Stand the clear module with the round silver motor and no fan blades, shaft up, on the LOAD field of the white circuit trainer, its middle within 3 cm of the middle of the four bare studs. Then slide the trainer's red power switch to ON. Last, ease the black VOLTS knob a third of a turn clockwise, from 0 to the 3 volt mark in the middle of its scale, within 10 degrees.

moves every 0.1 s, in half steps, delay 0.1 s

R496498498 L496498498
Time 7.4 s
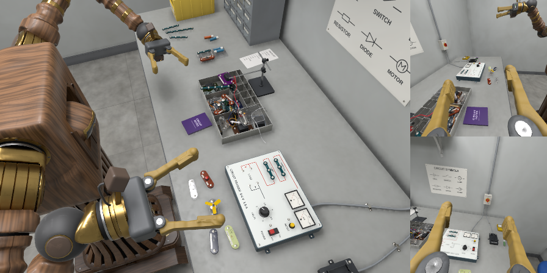C553 R494595300593507536534514407100e400634232 L460644435550506414416482450100e372593500

R496496496 L500502500500496506500
L504506498501488512493
L516510493501476524500
L525518489500464538489
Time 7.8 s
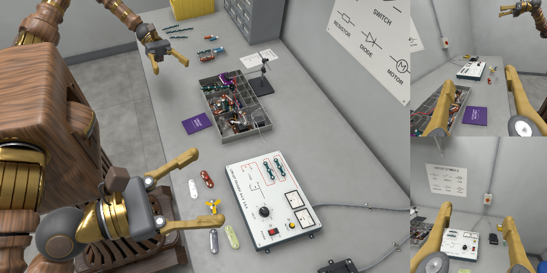C553 R494595300593507536534515407100e400634231 L461645434553508416419478446094e372593500

L533524486501454548500
L535530484501448554494
L527530482501454550500
L511526475498470542500e538520496
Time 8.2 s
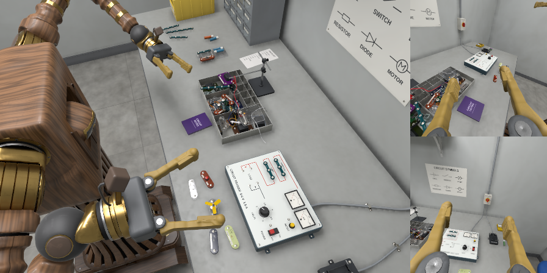C553 R494595300593507536534515407100e400634231 L468650432570528435449457426082e370596501

L503518480498478530500e568450466
L507512486501480524500e587398443
L514510495503476522500e590390431
L516514495503472526495e590408421
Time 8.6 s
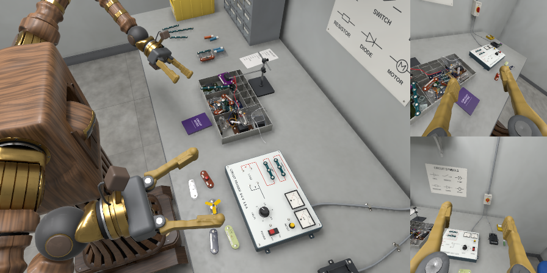C553 R494595300593507536534515407100e400634231 L470652430572539443464450421082e375588497

L522522491502464538500e602406394
L527528484503456548490e613402362
L531530480501450554500e613408334
L529532480501446556494e602428322
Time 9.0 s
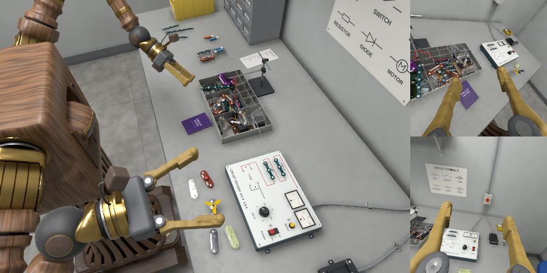C553 R494595300593507535534515407100e400634231 L475657429571557459495445416072e389568479

L529532482501446556500e589456329
L531530480501446556494e578486352
L531530478501446554500
L533530476499444550493e570536416
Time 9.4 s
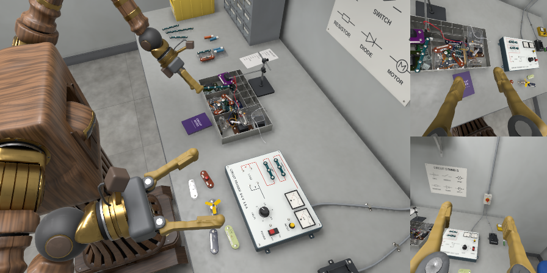C553 R494595300593507535534515407100e400634231 L481662426558579480540452422060e402555448

L535534472494440544500e573556444
L539538472492434538493e576572464
L542538470490430535500e579584480
L542538470490430533492e580596494
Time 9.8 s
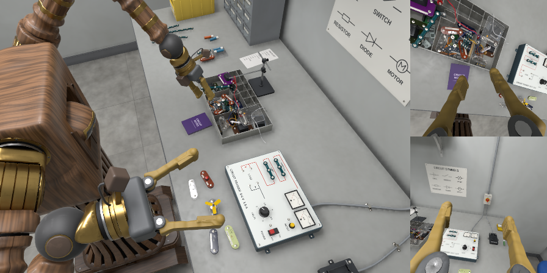C553 R494595300593507536534515407100e400634231 L488669421538592495576466445045e411559433

L544538470490430531500e578610504
L542540468490430531493e579626510
L542538468490430531500e577642510
L538538470490432529493e572652502
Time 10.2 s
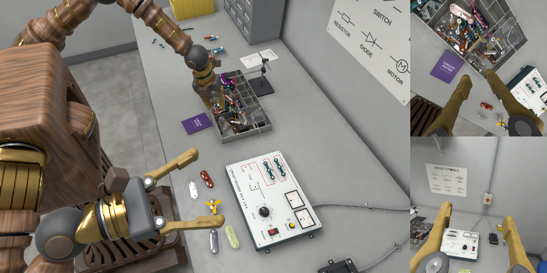C553 R494595300593507536534515407100e400634231 L497677415517599502598483490030e425577432

L535542472491436527500e563664489
L525548477493444522500e551666481
L513556483495462516500e537656480
L502558492496478508500e527634482
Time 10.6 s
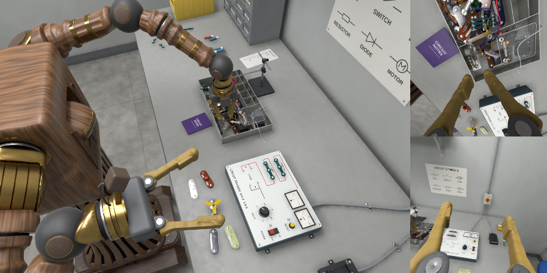C553 R494595300593507536534515407100e400634231 L504685410501600500597499524023e433598431

L496550498e517606483
L492536500500496500500e511584483
hold
hold
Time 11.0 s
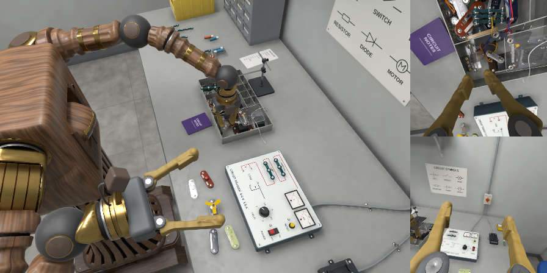C553 R494595300593507536534515407100e400635231 L504693410499600500596501529023e434607431

hold
hold
hold
hold
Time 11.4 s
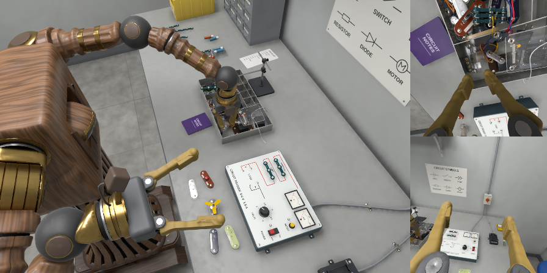C553 R494595300593507536534515407100e400635231 L504693410499600500596501529023e434608431

hold
L488496501
hold
hold
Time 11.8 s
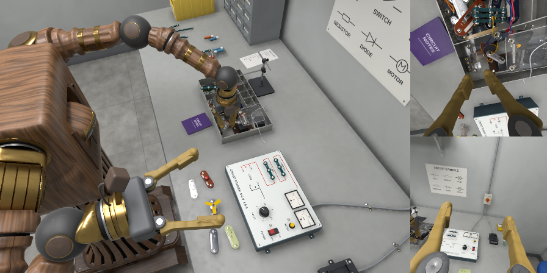C553 R494595300593507536534515407100e400635231 L504693410500600500596501529023e434607431

hold
L492504500
L492512502
L490524503
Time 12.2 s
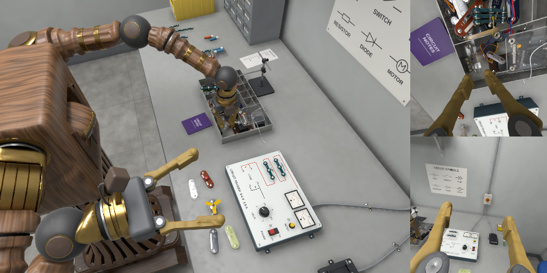C553 R494595300593507536534515407100e400635231 L504694410500600500596501529023e434607431

L490528503502500498500
L490530501
L490524501502500498496
L490518501
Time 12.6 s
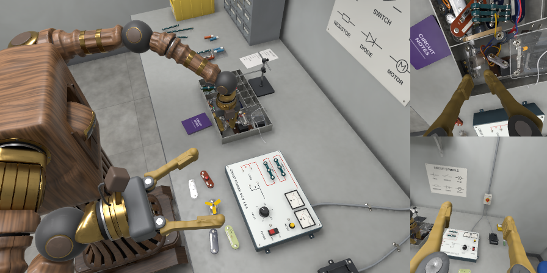C553 R494595300593507536534515407100e400635231 L504699411500600500596500529023e435611431

L490512501500502500494
L492506500
L490502501
L486500499
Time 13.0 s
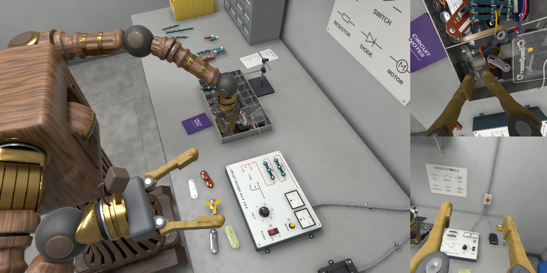C553 R494595300593507536534515407100e400635231 L504702411499600500596500528017e435614430

L484496499502500498496
L480496499
L478496497
hold
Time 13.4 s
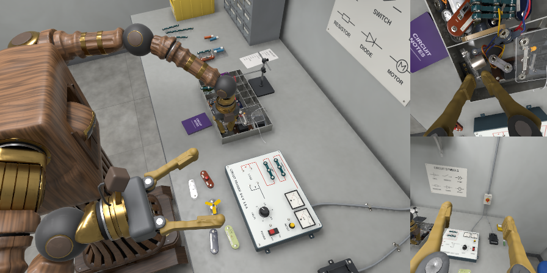C553 R494595300593507536534515407100e400635231 L503702411500600501596500528013e435613430

hold
hold
L490496501500500500487
hold
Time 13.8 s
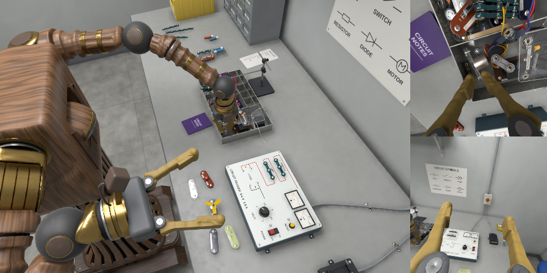C553 R494595300593507536534515407100e400635231 L502702410500600501596500528013e435612431

hold
hold
hold
hold
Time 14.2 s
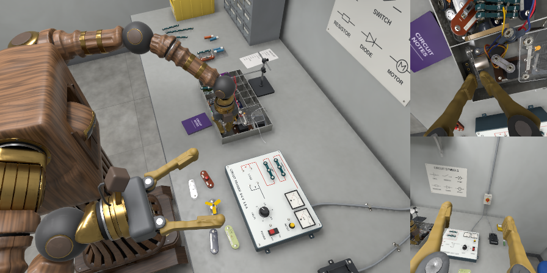C553 R494595300593507536534515407100e400635231 L502702410500600500596500528007e435612431

hold
hold
hold
L492494494
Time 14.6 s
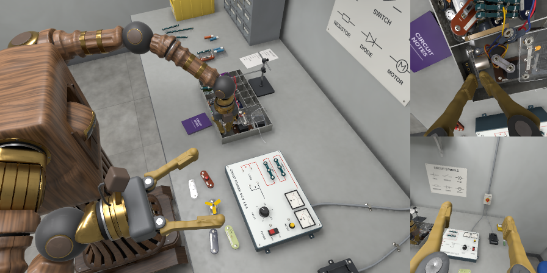C553 R494595300593507536534515407100e400635231 L502702410500600500596500528005e435612431

L493494488
L495492484
L495490482
L493482484
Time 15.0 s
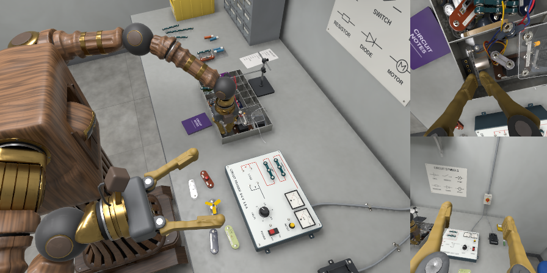C553 R494595300593507536534515407100e400635231 L503702408500600500596500528005e435612430

L493472486
L491460490
L492450494
L490446497
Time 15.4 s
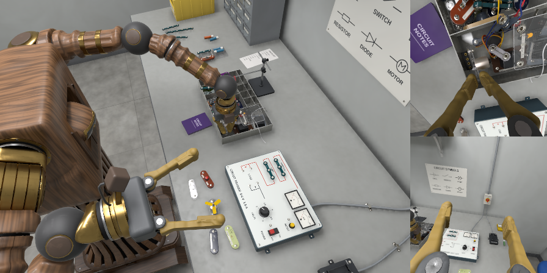C553 R494595300593507536534515407100e400635231 L503697406500600500596500528005e435611428

L490448497
L488464499
L490480499500500500500
hold
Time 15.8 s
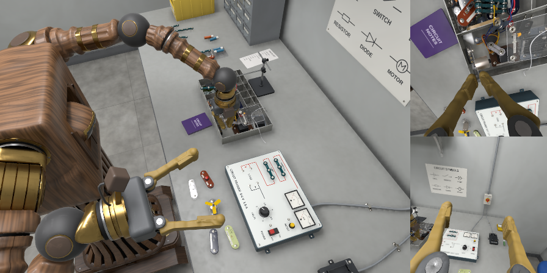C553 R494595300593507536534515407100e400635231 L503690406500600500596500528005e434605429

hold
hold
L492490496500502496500
L493482490498508492500
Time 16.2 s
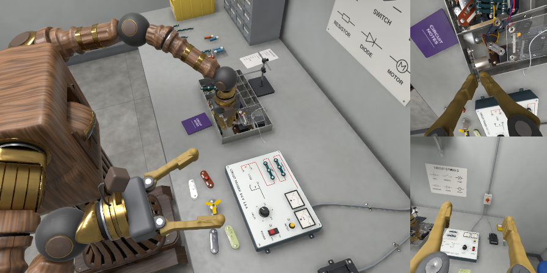C553 R494595300593507536534515407100e400635231 L503689405500600500596500528005e434604430

L501476474493520482500
L506478458486534473500
L509484441482546463500
L510490431480554457500
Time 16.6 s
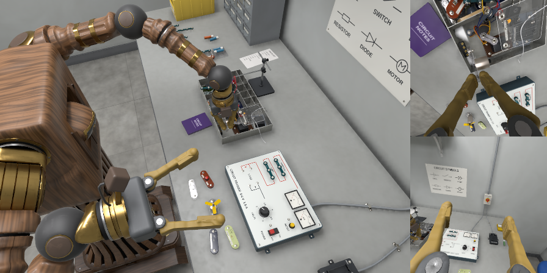C553 R494595300593507536534515407100e400635231 L504686400511599494598490515005e433599432

L510494425480556455500
L512494423478558455500
L510494421478558455500
L510494421477558453500
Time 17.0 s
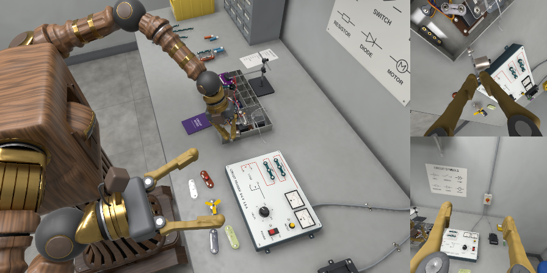C553 R494595300593507536534515407100e400635231 L508686386533590472590461481005e432598438

L508492421477558453500
L506492422477558453500
L506492424477558453500
L508492425477556453500
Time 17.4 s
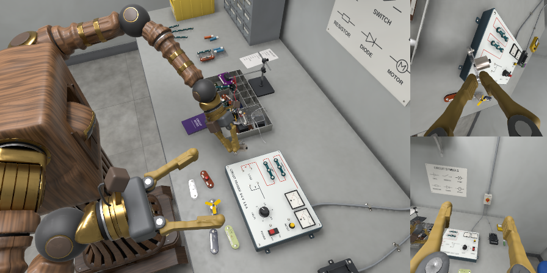C553 R494595300593507536534515407100e400635231 L509685374540577450569439462005e432605443

L508492427477556453500
L506494432478554455500
L503504442480548461500
L497516454484538467500
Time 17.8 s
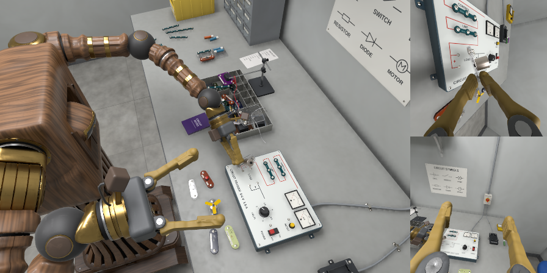C553 R494595300593507536534515407100e400635231 L512684361537558427535419453005e431628446

L494530468489524479500
L493538482493512488500
L491536490498506494500
L494530494
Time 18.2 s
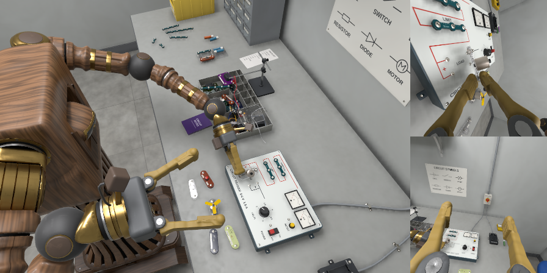C553 R494595300593507536534515407100e400635231 L513691356532548418518412456005e428646437

L494518496502500498500
L494510498
hold
hold
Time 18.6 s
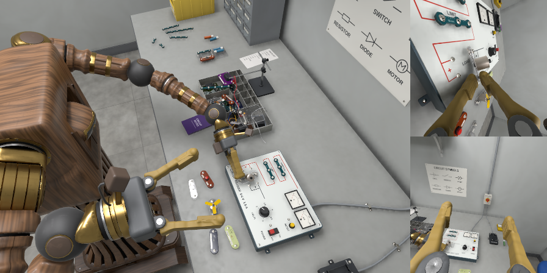C553 R494595300593507536534515407100e400635231 L513694355532548418517412455005e428648435

hold
L492490498502498502500
R498500498500500500494 L494488498502498502510
R504518500498496502500
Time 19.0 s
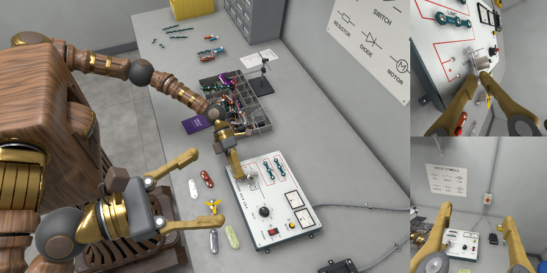C553 R494595300593507536534515407096e400635231 L513694355533548419518413455006e428647434

R512544503494492506484 L492490504
R525586509489486511500 L489494511
R537620512483482515481 L485492517
R545646516481478517500 L485488521
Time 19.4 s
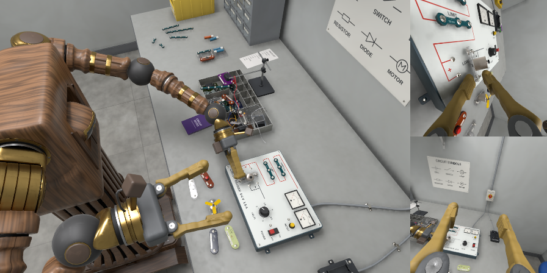C553 R497605302591513540539512409077e399635231 L513694356533549419518413455016e428647435

R547656515479476519480 L483480523
R547658517479476519500 L484462529
R547658517479476519480 L480440533
R547658517479476519500 L480422539
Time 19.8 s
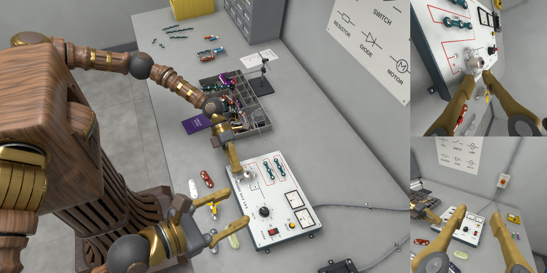C553 R506632305582528550550506414047e398633231 L511690360533549419518413455016e427646441

R547656515479476519481 L478416541
R545646514479478519500 L478420539
R541634514481480517500 L480428537
R533618514483482515487 L484440531
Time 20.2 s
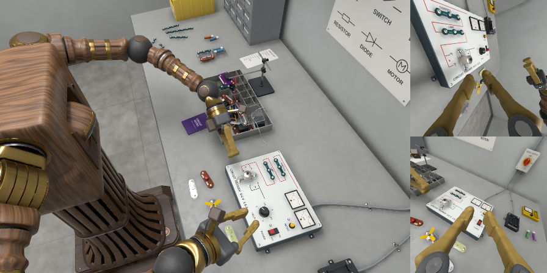C553 R515660308570543556562502421021e410623232 L508677367533549419518413455016e426638453

R529602512485484513500e621450555 L487456523e502496500
R529590508485486511500e609478556 L489470515e504492496
R527586511487486511494e597506557 L491478511e505498490
R523578513489488511500 Le505500488
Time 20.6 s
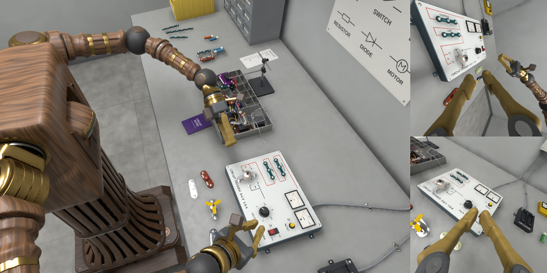C553 R521679310561554558569500428002e426615238 L506670371533549419518413455016e425632459

R517564513490490509500 L494492502
R508538508
hold
R498500500
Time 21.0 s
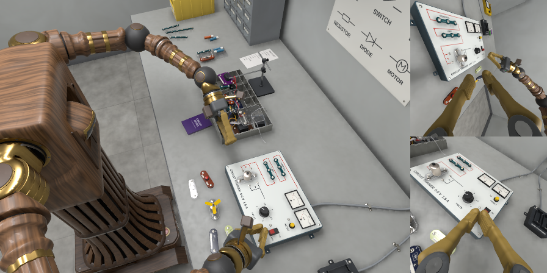C553 R525689312555560559573500432000e435619243 L506669372533549419518413455016e425630460

hold
hold
R500504500
R504512502
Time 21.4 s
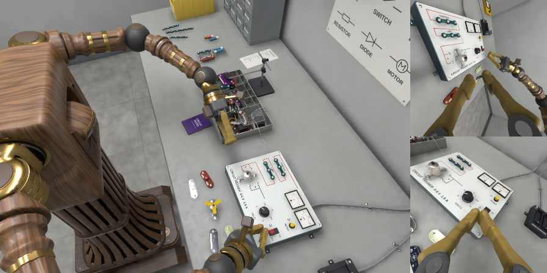C553 R525690312555560559573500432000e435619243 L506669372533549419518413455016e425630460

R510524503
R514528507498502500500
R516522507
R516510507
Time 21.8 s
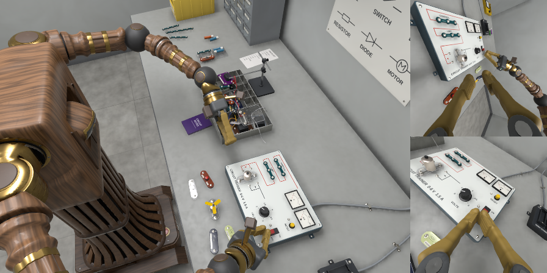C553 R528694312555560558573500431000e437622245 L506669372533549419518413455016e425630460

R516500505
R516498505
R518496505
R522496507
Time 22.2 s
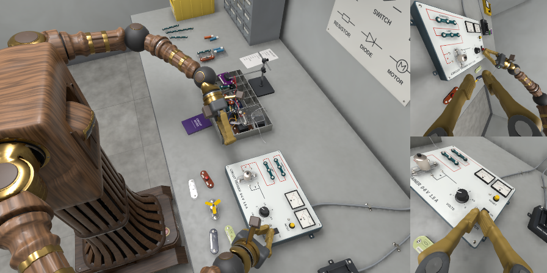C553 R530695313555560558573500431000e440623247 L506669372533549419518413455016e425630460

R518496505
R508496504
R508496504
hold
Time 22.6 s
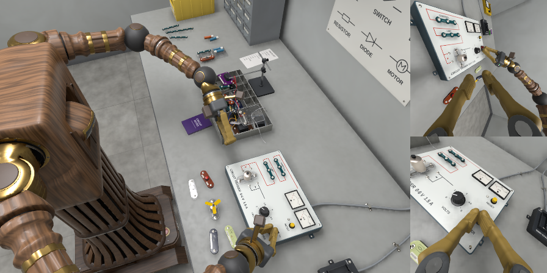C553 R533695314555561558573500431000e442624249 L506669372533549419518413455016e425630460

hold
R504486504500500498510
R500478504
R496466508500494498500
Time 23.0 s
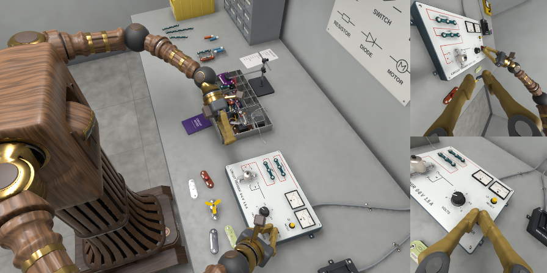C553 R532695314554561558573501432008e441623249 L506669372533549419518413455016e425630460

R497460512498488498515
R486470529494476502500
R482478541492468502516
R485486551492462504500
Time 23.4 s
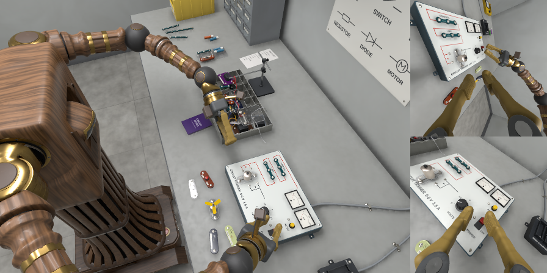C553 R531689318547562562580499440033e442622249 L506669372533549419518413455016e425630460

R487492553492460504509
R491500547494466504500
R492508536494476504500
R495522526496486502500
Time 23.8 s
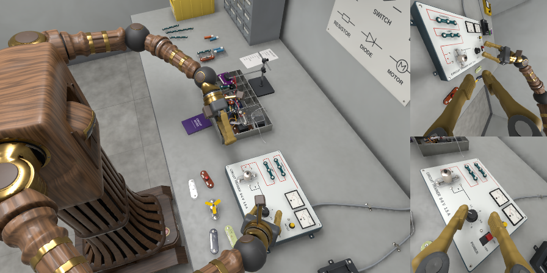C553 R530689326533566568590499457042e446623253 L506669372533549419518413455016e425630460

R499528516
R499528510
R498520506
R498512502
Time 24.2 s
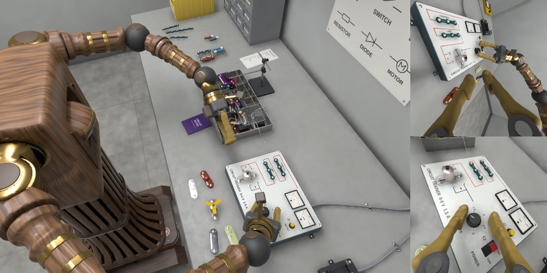C553 R531695329529567568592499461042e450626258 L506669372533549419518413455016e425630460

hold
hold
R496496500500500500470
hold
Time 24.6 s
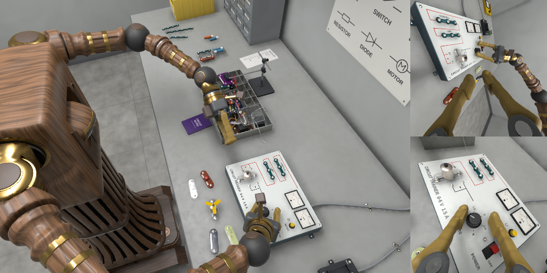C553 R531695329529567569592499461042e450627258 L506669372533549419518413455016e425630460

hold
hold
hold
hold
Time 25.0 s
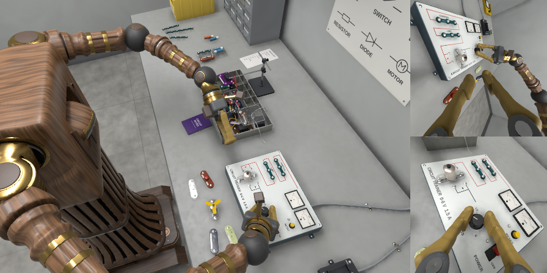C553 R530696330528567569592500462022e450627258 L506669372533549419518413455016e425630460

hold
hold
Re515526525
Re511536523
R506496494e509540524
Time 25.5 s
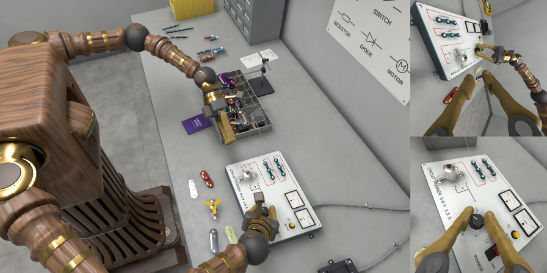C553 R530696330528567569592500462022e450627258 L506669372533549419518413455016e425630460

R506496494500506498500e509534522
R506496494500510498500
R506496494500518498500
R508496492500528498500
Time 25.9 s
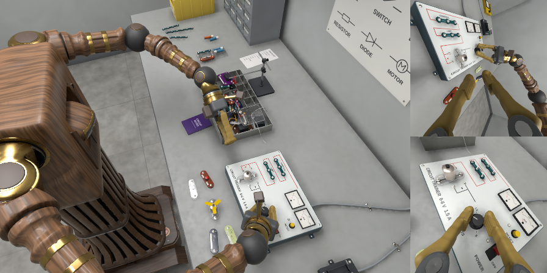C553 R530696330530567568591500459022e448631257 L506669372533549419518413455016e425630460

R508496492500538498500
R506496494500544498500
R502496494500544498500
R500496496500536498500e527460527
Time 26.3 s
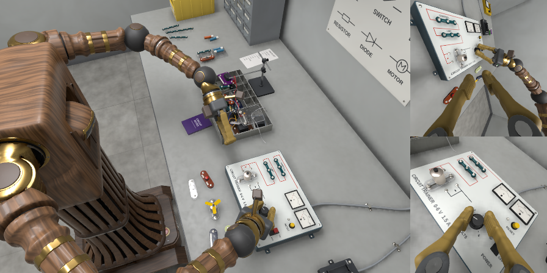C553 R530696330544567560580500440022e448626255 L506669372533549419518413455016e425630460

R496498496500530500500
R496500496500528500500
R498500496498534500500
R502500494500542500500
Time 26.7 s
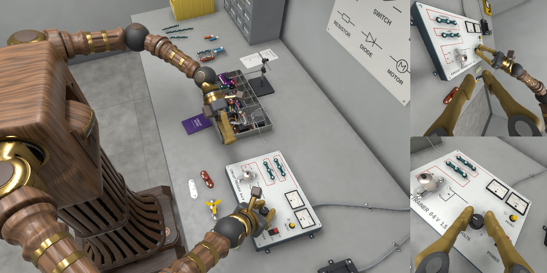C553 R531695329554567550568500426022e449621256 L506669372533549419518413455016e425630460

R502498494500546498500
R502498494500548498500
R502498494500550498500
R502498494500550498500
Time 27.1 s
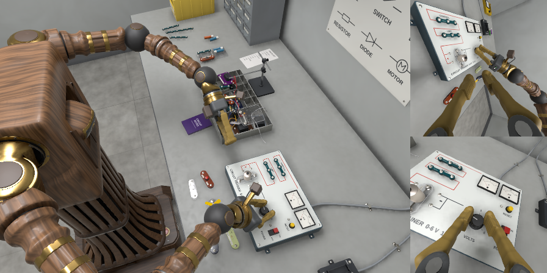C553 R531695329566567534545500411022e447628255 L506669372533549419518413455016e425630460

R502498494500550498500
R502498496500548498500
R500498496500548498500
R500498496500548498500
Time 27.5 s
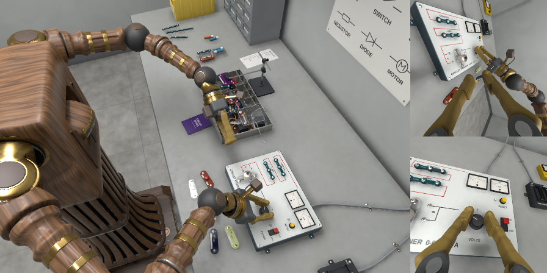C553 R531695328574567510514500401022e450633260 L506669372533549419518413455016e425630460

R500498498500548500500
R500498498500548500500
R500498498500548500500
R498498500500548500500
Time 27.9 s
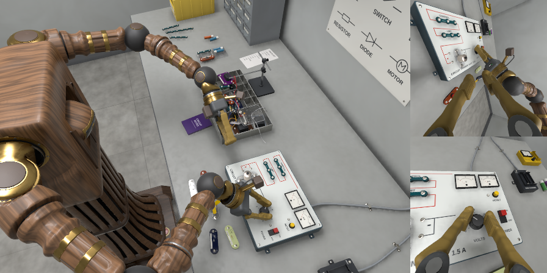C553 R531695327574567489485500401022e455636268 L506669372533549419518413455016e425630460

R498498500500548500500
R498498502500548500500
R498498502500548498500
R498498502500548498500
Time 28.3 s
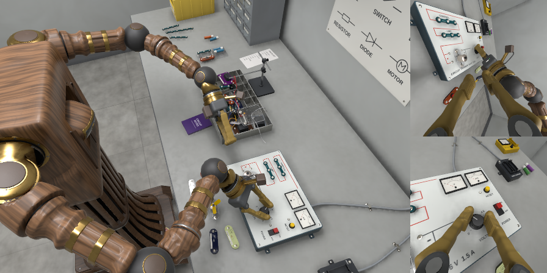C553 R531695326567567468456500410022e459639278 L506669372533549419518413455016e425630460

R498498504500548500500
R498498504500548500500
R498498504500546500500
R498498506500542500500
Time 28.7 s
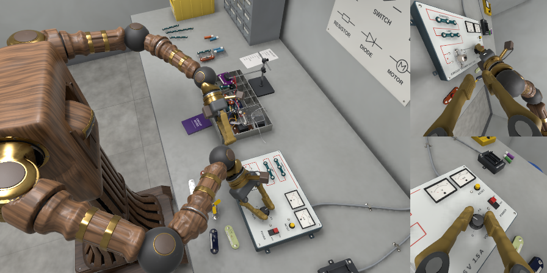C553 R531695326556567451435500424022e461640286 L506669372533549419518413455016e425630460

R498498506502534500500
R500498508502522498500e509516562
R500498508502512498500
hold
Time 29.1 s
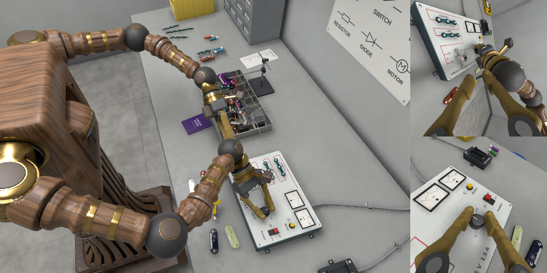C553 R530695325546567441421500439022e463642294 L506669372533549419518413455016e425630460

hold
hold
R496498500500500500500
hold
hold
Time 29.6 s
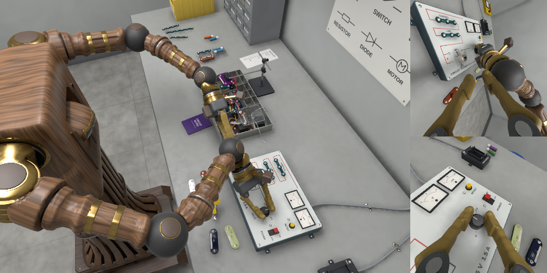C553 R530695325545566440420500440022e463643295 L506669372533549419518413455016e425630460

hold
R496498500500500500504
hold
R498498500500500500510
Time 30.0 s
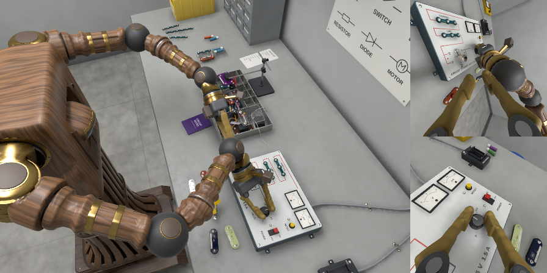C553 R530695325545566440420500440022e463643295 L506669372533549419518413455016e425630460

R500498504500500500509
R500496506
R500496506502498498500
R498494504502498498508
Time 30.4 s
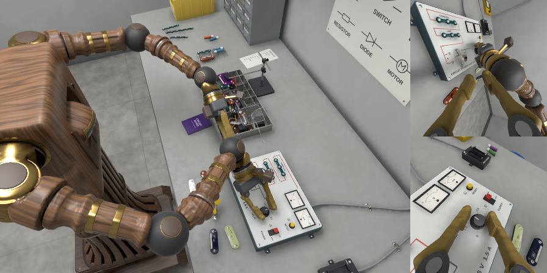C553 R531695326545566440420500440031e463643295 L506669372533549419518413455016e425630460

R496482502
R494464504500500500508
R490442509
R485424513
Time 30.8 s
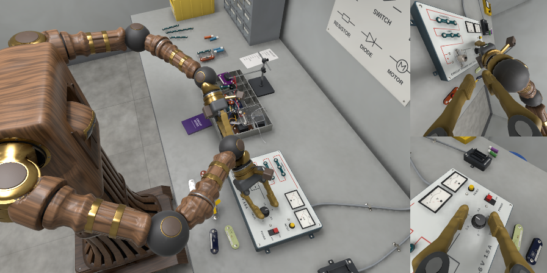C553 R531693327546567441421501439042e464642295 L506669372533549419518413455016e425630460

R479410519
R477402523
R477414521
R481434517e514462529
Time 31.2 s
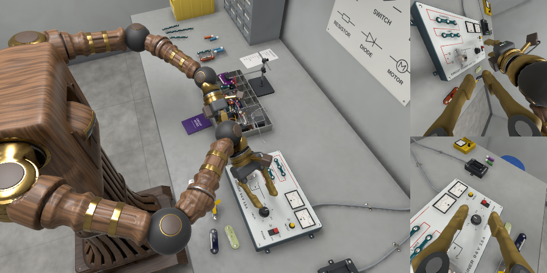C553 R528678330546567441421501439042e465635295 L506669372533549419518413455016e425630460

R487462511
hold
hold
hold
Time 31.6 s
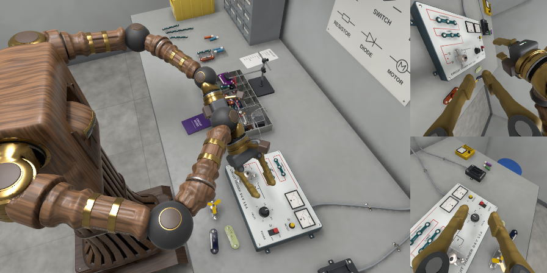C553 R526670333546566441421501439042e467630295 L506669372533549419518413455016e425630460

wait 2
R494498498
hold
R494498496
hold
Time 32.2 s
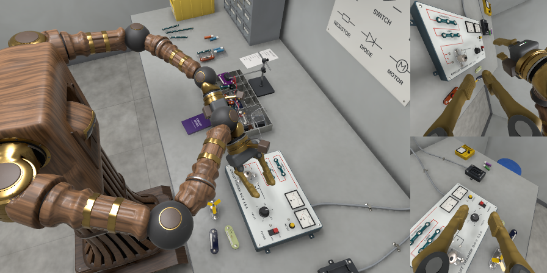C553 R526670333545566441420500439042e467630295 L506669372533549419518413455016e425630460

hold
hold
hold
hold
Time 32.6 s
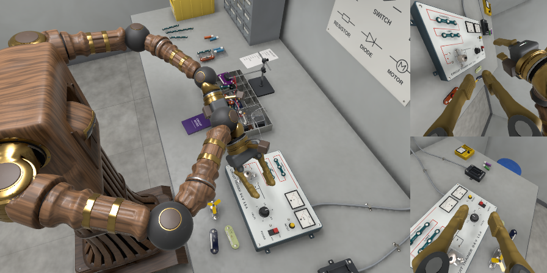C553 R526670332545567441420500439042e467630295 L506669372533549419518413455016e425630460

hold
hold
hold
hold
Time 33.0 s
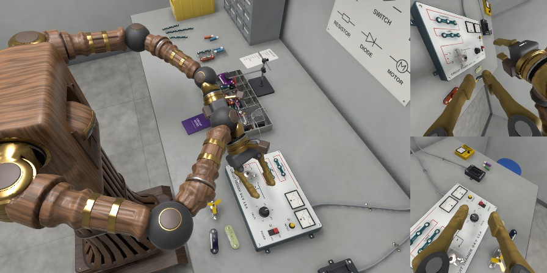C553 R526670332545566441420500439042e467630295 L506669372533549419518413455016e425630460

done
